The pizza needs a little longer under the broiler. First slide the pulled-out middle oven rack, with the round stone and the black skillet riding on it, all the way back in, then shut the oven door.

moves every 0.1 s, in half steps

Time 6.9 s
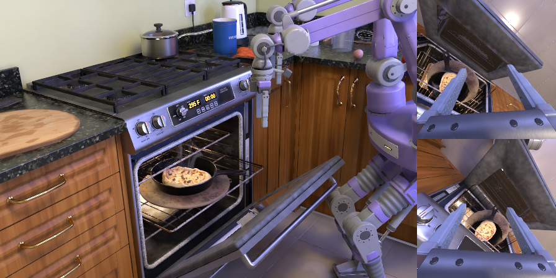C524 R558627670500600500511500401080e658538680 L536639592500600500511500401080e636549592

R500500500500500500460
R499512498500502500460
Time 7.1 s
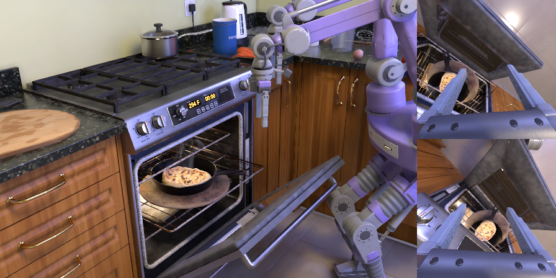C524 R558628670500600500510500401080e658538680 L536639592500600500511500401080e636549592

R495530495501506502460
R492556490501514504460
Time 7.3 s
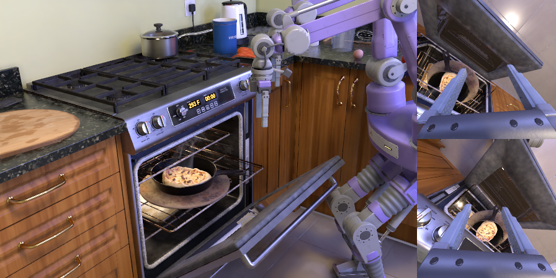C524 R558632670499600501507501400053e658538680 L536639592500600500511500401080e636549592

R487584486500520506460
R487602484502522507460
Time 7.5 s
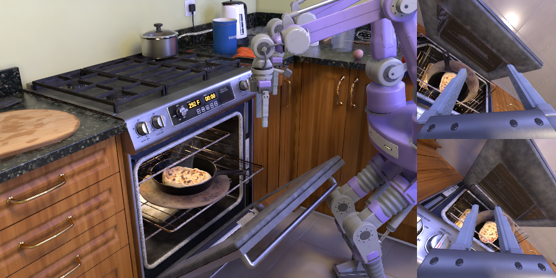C524 R556642668497600501499501400024e654539680 L536639592500600500511500401080e636549592

R487606484502524507469
R487606486502524507500
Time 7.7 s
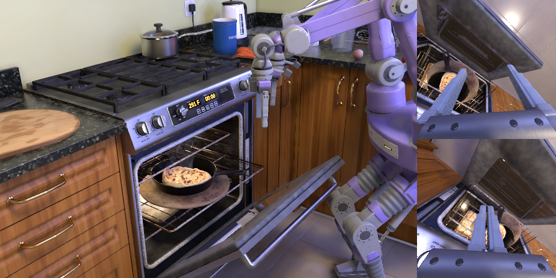C524 R555654666494600502490502401000e648540679 L536639592500600500511500401080e636549592

R489606487502524507500
R488606489502524509500
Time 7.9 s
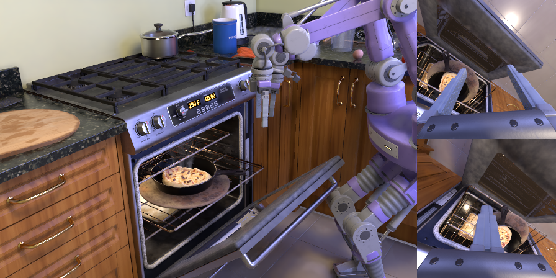C524 R554665665492600504481503402000e641542677 L536639592500600500511500401080e636549592

R490606489502524509500
R490606491502524507500
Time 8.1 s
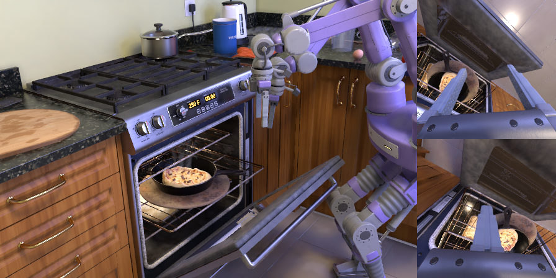C524 R553677664489599506472503404000e632546676 L536639592500600500511500401080e636549592

R490606491502524507500
R491608494502524507500
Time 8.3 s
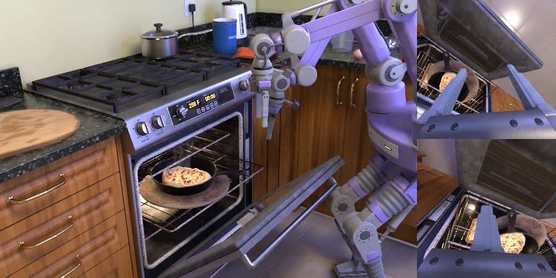C524 R552689663487599508463503407000e623551673 L536639592500600500511500401080e636549592

R491608496500524506500
R490606498500524506500
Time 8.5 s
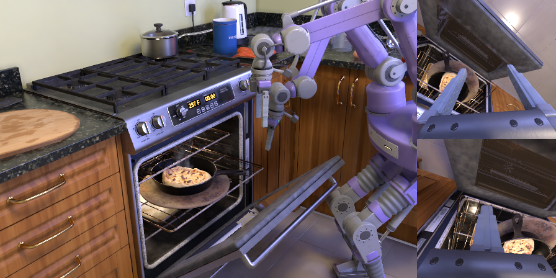C524 R551701663485598509455502411000e613559670 L536639592500600500511500401080e636549592

R490606498502524507500
R488602499502522507500
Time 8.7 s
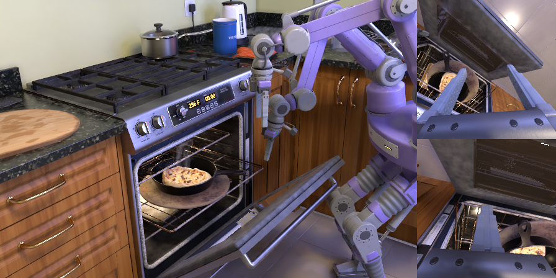C524 R549712663483598512447501415000e605567668 L536639592500600500511500401080e636549592

R487596503502522507500 L500500500500500500468
R486586507501518504500 L504508493504498501500
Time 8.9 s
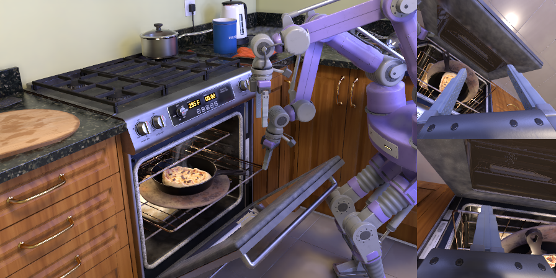C524 R548722663482597514441500420000e598577666 L536640592500600500511500401076e636549592

R485576511501512502500 L509520482507494504500
R482564514501508502500 L515538465513488507500
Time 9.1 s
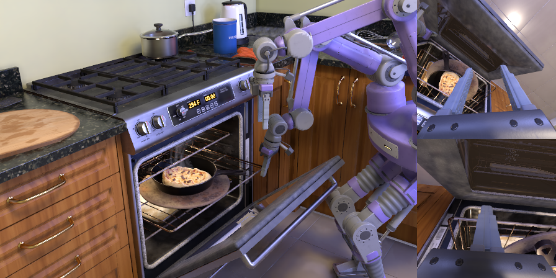C524 R546730664481597515438500422000e594585665 L537643589498600504513504401049e637548591

R477552519 L522558448520482511500
R469534523 L525570436526478513500
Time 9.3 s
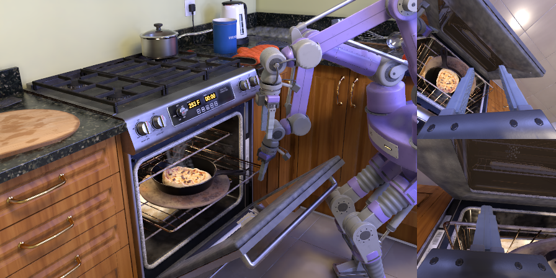C524 R543735667481597515437500422000e591591665 L539650583493599512520513403048e638548589

R464516528 L526572432526478513500
R459504531503500503500 L525572434525478515500
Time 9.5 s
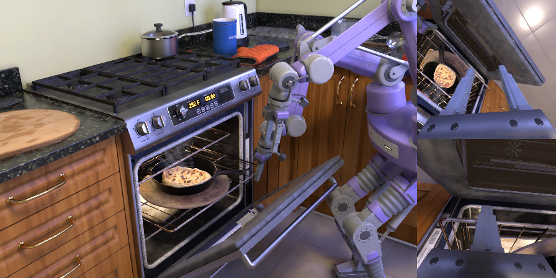C524 R539737670481597516437500422000e589593667 L542657575487597520527523407048e638548586

R458500535506500510500 L525574436525478515500
R448500540511500515500 L523574436526478513500
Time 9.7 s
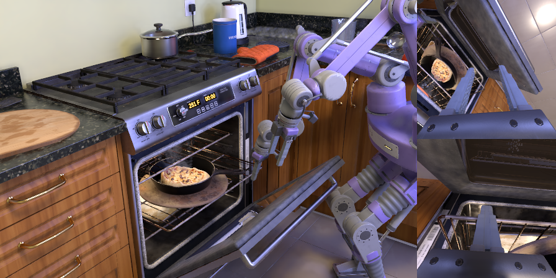C524 R536737672478596518437499422000e589594668 L545665568479594528533534412048e636549583

R435500552516500519500 L518576437526478513500
R430500556517500521500 L518576438524478512500
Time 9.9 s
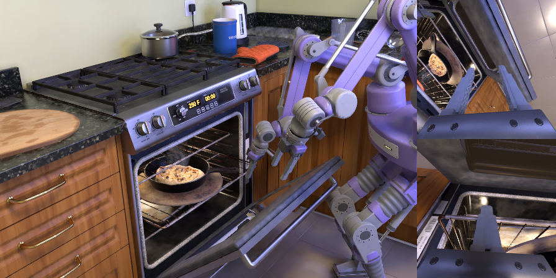C524 R530737678472593523437500422000e588596669 L547674561472589535539544419048e632553577

R427500558517500521500 L518578437524478512500
R427500560517500521500 L516580438526478513500
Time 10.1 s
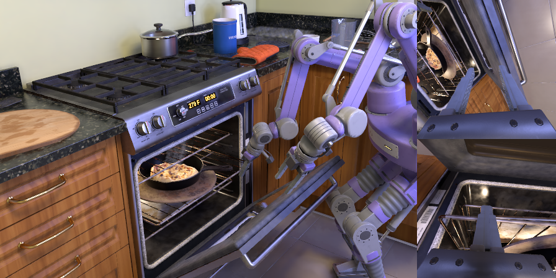C524 R523737683465589529437500422000e587599671 L549682555464584541543553427048e628558571

R425500559517500523500 L513580439526478513500
R430500556517500521500 L510582443524478512500
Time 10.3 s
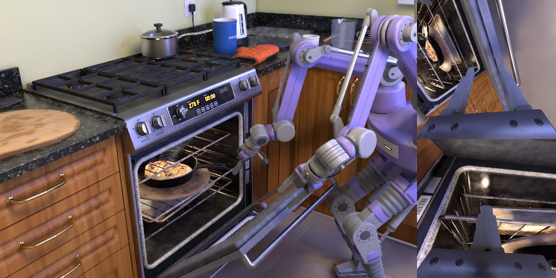C524 R516737689458584534437500422000e586602672 L550691548456578545545562436048e623565562

R435498554516500519500 L508584444524478512500
R445498546513500516500 L503588449525478515500
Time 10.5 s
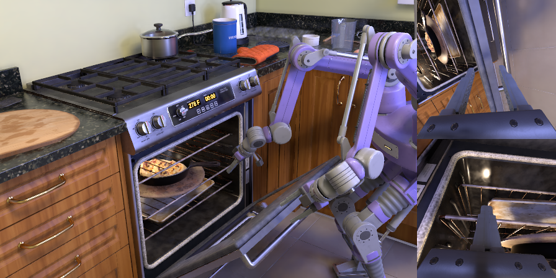C524 R510737693454580538437500422000e585605673 L551700542449571548547570446048e619575553

R455496538511500513500 L497592454525478515500
R466496528508500510500 L488592468520482509500
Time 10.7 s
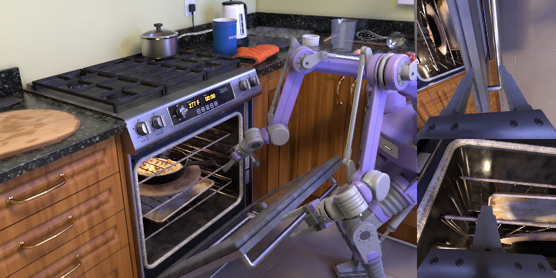C524 R506737696451577541437500422000e584608674 L550710538441563550547577457048e617588545

R471496524506500510500 L477588486511488505500
R478496521 L473570501505494503500
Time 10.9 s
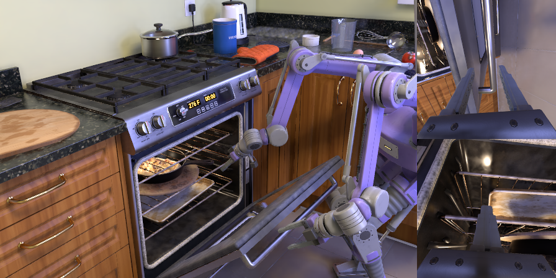C524 R504737698449575542437500422000e584610675 L547719537438561550547580462048e614599541

R481496518 L477544509502498500500
R486496513 L485522509
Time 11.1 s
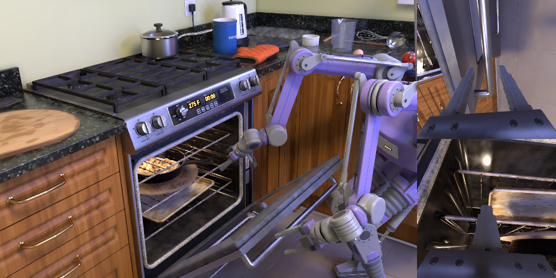C524 R504737698449575541437500422000e584610675 L545723538438560550547580462048e613605541

hold
L498500501
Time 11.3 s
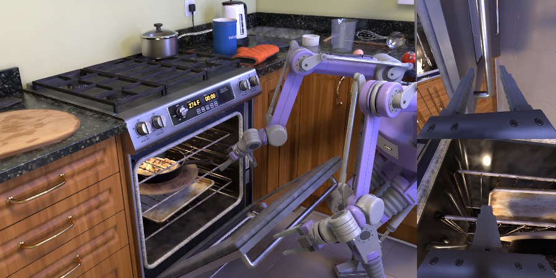C524 R504737698449575541437500422000e584610675 L545724538438560550547580462048e612606541

hold
hold
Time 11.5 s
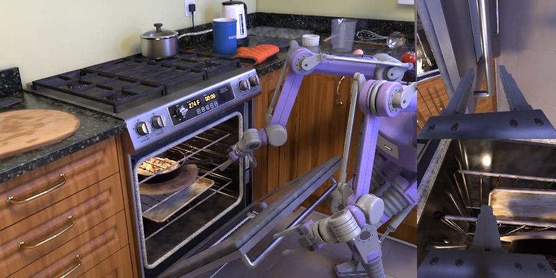C524 R504737698449575541437500422000e584610675 L545723538438560550547580462048e612606541

R497496503 L495506505
R513496491 L485514511
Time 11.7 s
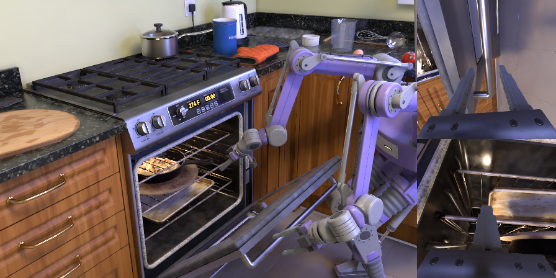C524 R504737698448575542437500422000e584610675 L544724539438560550547580462048e612606541

R538484473 L475524518
R557466453 L468534527
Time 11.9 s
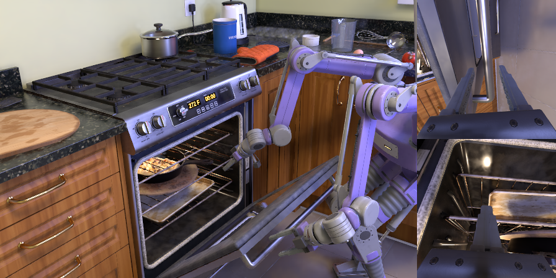C524 R509735695448574542437500422000e584608674 L541727541438560550547580462048e611608542

R562446450 L465538530
R557434453 L466534527500500500473
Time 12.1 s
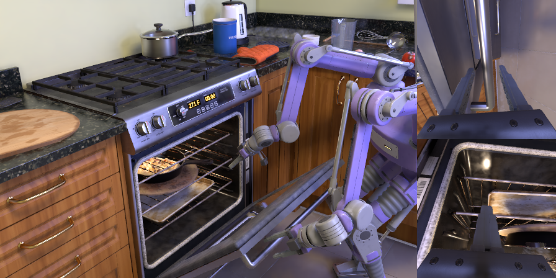C524 R516728689448574542437500422000e586602670 L537731544438560550547580462048e608613544

R552426458 L472526522
R550422459 L482518514
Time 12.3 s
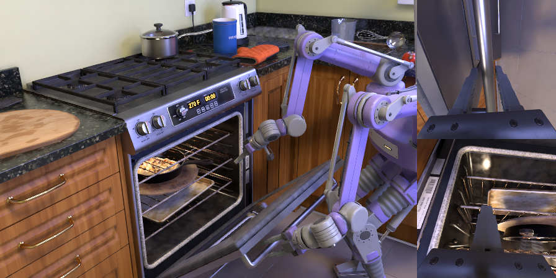C524 R521720684448574542437500422000e589593667 L534734547438560550547580462027e607616546

R549418463 L490510508
R546418464
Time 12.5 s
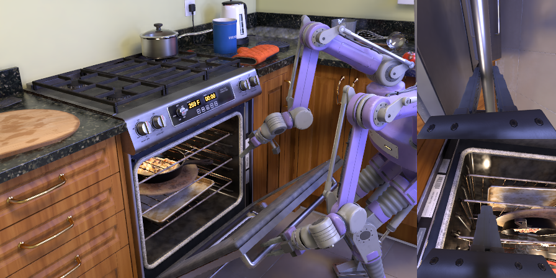C524 R525713681448574542437500422000e594584665 L534735547438560550547580462023e607617546

R544418466
R542416465 L497500503500500500497
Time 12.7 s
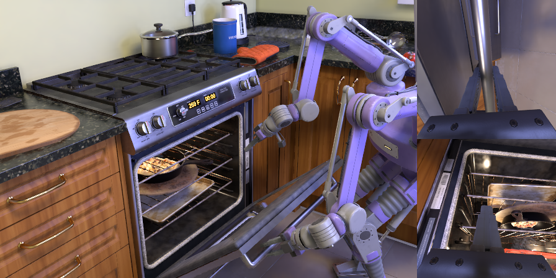C524 R531702677448575542437500422000e599576664 L534735547438561550547580462023e607617546

R539414467 L494492507
R539414469500500500540 L487480511
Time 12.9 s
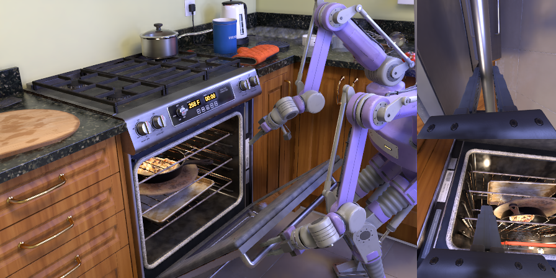C524 R535693673448575542437500422000e606567664 L533734547438561550547579462023e606616546

R538414471500500500540 L474460522
R537412470502500500540 L461438533500500500500
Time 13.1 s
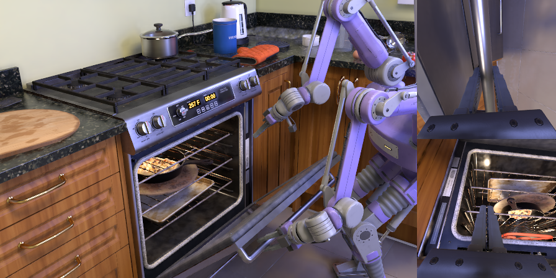C524 R540683670448575542437500422009e615559664 L531729549438561550547579462023e606613548

R534410472502500500540 L450422543
R531410475500500500540 L442416549500500500500
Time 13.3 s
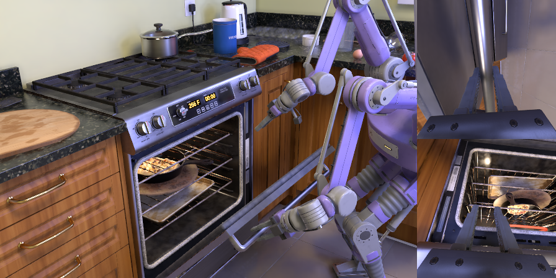C524 R543673666449574542437500423038e624552666 L525721554439561550548579461023e605606552

R528410480500500502540 L437418552
R523410481500500502535 L437422554500500500508
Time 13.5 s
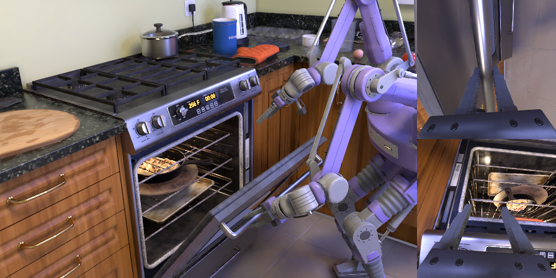C524 R546663664448574542437500423067e633546670 L519713559439562549548579461023e604599557

R516424487 L434426555500500500507
R508446494 L432428557
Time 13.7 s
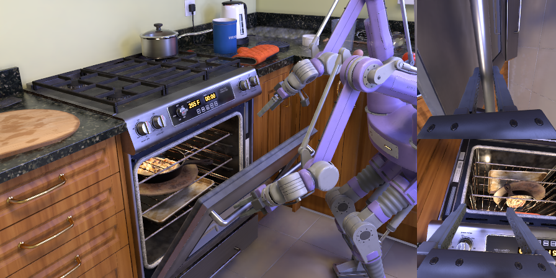C524 R548656663448574542437500423080e641542673 L512705564439563549549578461023e604593561

R500470498 L429432560500500500500
L424436563
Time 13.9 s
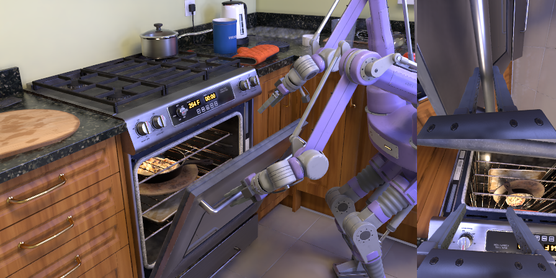C524 R548653663448574542437500423080e645541675 L504698571439563549549578461023e604589566

L424442563500500500500
L424446563
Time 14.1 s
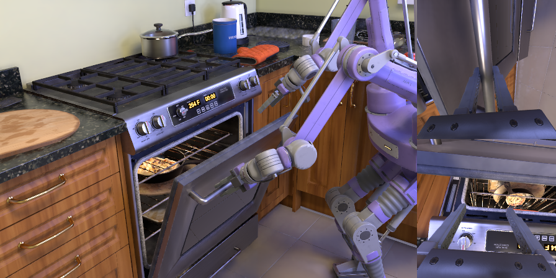C524 R548653663448574542437500423080e645541675 L497693577440563549549577460023e604587570

L421450567500500500500
L419454568
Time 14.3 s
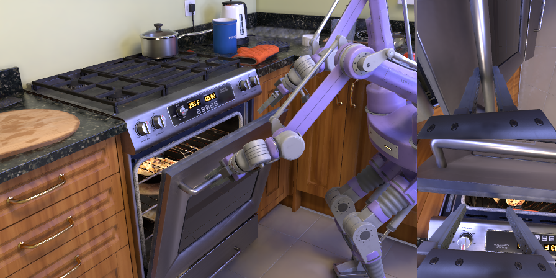C524 R548653663448574542437500423080e645541675 L488688584440564548550577460023e603587574

L424462565500500500500
L429468558
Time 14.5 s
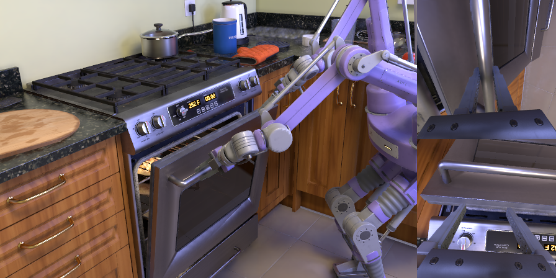C524 R548653663448574542437500423080e645541675 L480684590440564548550577460023e601588578

L439474553
L447480546500500500500
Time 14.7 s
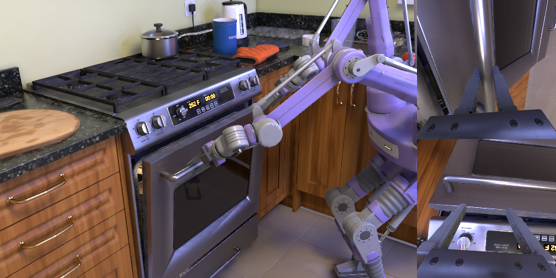C524 R548653663448574542437500423080e645541675 L474682595440564548550577460023e600591580

L458486537
L468490529
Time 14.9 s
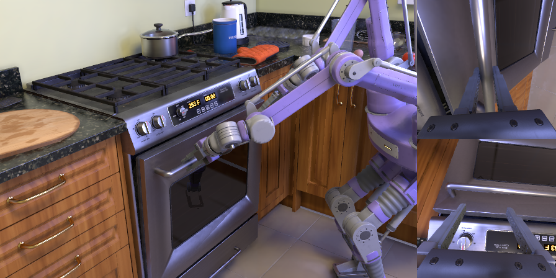C524 R548653663448574542437500423080e645541675 L469681599440564548550577459023e598594582

L476492521
L481494516
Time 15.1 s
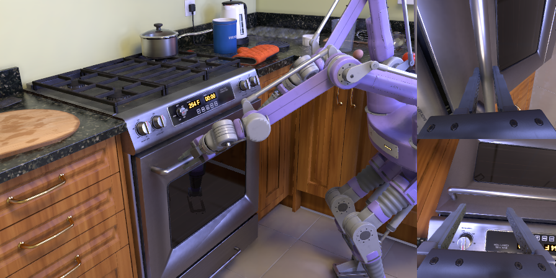C524 R548653663448574542437500423080e645541675 L467680601440564548550577460023e597596583

L487496511
L492496508
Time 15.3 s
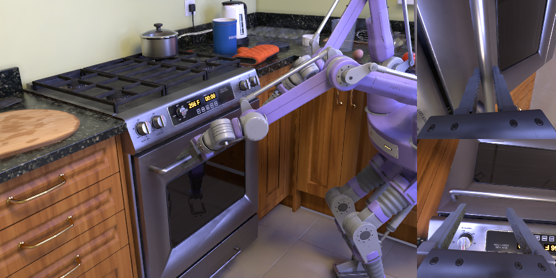C524 R548653663448574542437500423080e645541675 L466680602440564548550576459023e597598584

L492498506
L495498505
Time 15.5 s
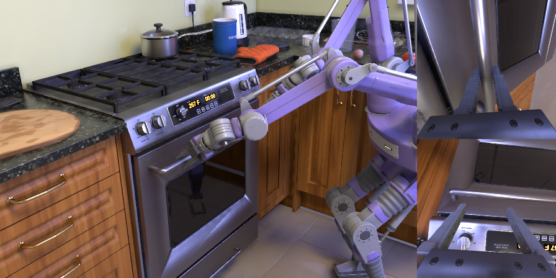C524 R548653663448574542437500423080e645541675 L465680602441565548550576459023e596598584

hold
hold
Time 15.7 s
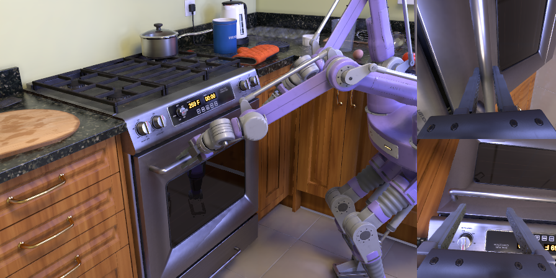C524 R548653663448574542437500423080e645541675 L465680602441565548550576459023e596598584

L497496505500500500525
L497494503
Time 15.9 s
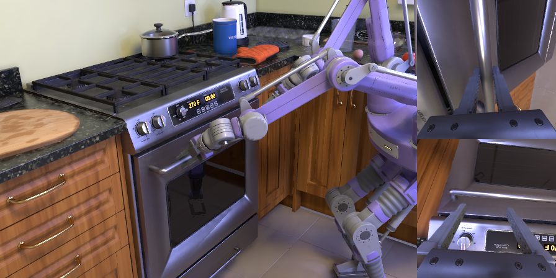C524 R548653663448574542437500423080e645541675 L465680602441565548550576459024e596598584

L500490500
L508488494
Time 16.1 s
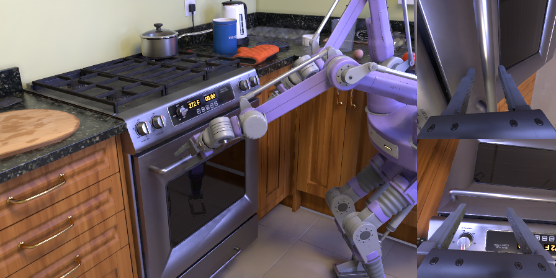C524 R548653663448574542437500423080e645541675 L465678603441565548550576459048e597598584

L521480483
L534468473500500500532
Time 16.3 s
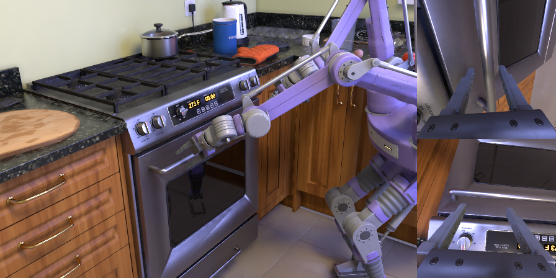C524 R548653663448574542437500423080e645541675 L468676600441565548550576459055e598594583

L544454466
L547448460
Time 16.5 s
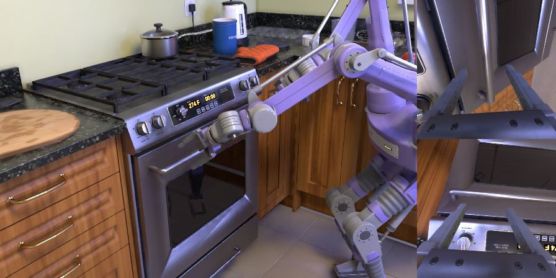C524 R548653663448574542437500423080e645541675 L472672598440565548550576459076e601587582

L550446459
L547450460
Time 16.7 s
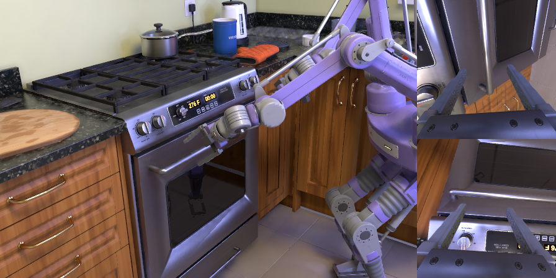C524 R548653663448574542437500423080e645541675 L478665592440565548550576459080e605580581

L536462472
L523476481
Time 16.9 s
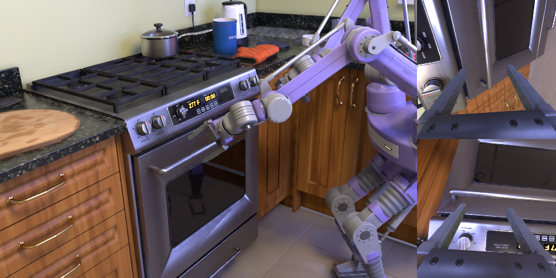C524 R548653663448574542437500423080e645541675 L482661589440565548550576459080e608575580

R500500500 L510488492
hold
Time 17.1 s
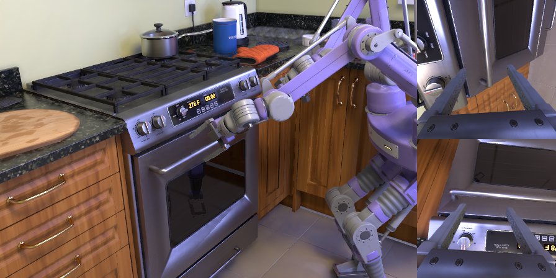C524 R548653663448574542437500423080e645541675 L483660589441565548550576459080e609574579

hold
hold
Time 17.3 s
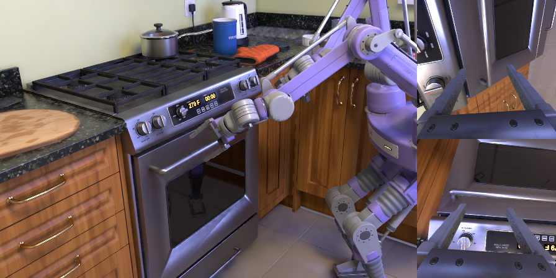C524 R548653663448574542437500423080e645541675 L483660589441565548550576459080e609574579

hold
L500500500
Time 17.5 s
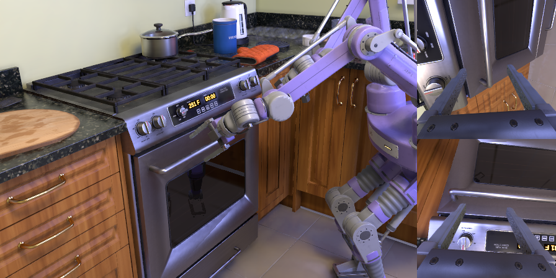C524 R548653663448574542437500423080e645541675 L483660589441565548550576459080e609574579

hold
hold
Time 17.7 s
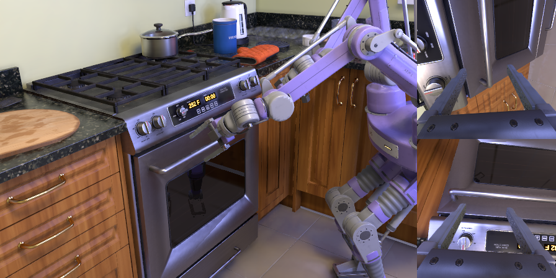C524 R548653663448574542437500423080e645541675 L483660589441565548550576459080e609574579

hold
hold
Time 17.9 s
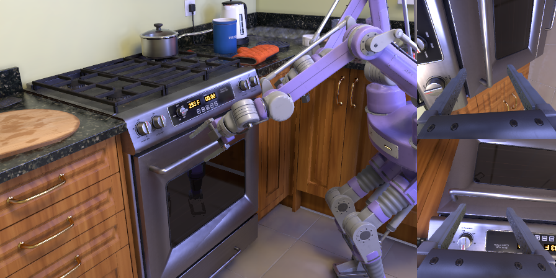C524 R548653663448574542437500423080e645541675 L483660589441565548550576459080e609574579

hold
hold
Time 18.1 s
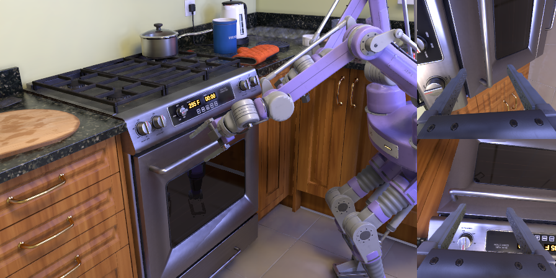C524 R548653663448574542437500423080e645541675 L483660589441565548550576459080e609574579

hold
hold
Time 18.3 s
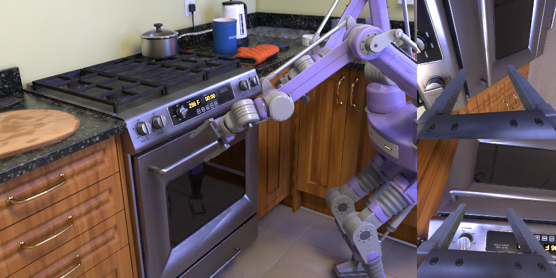C524 R548653663448574542437500423080e645541675 L483660589441565548550576459080e609574579

hold
hold
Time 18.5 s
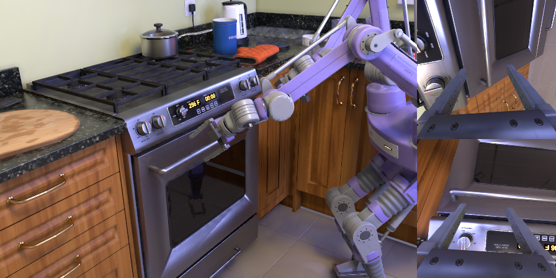C524 R548653663448574542437500423080e645541675 L483660589441565548550576459080e609574579

done
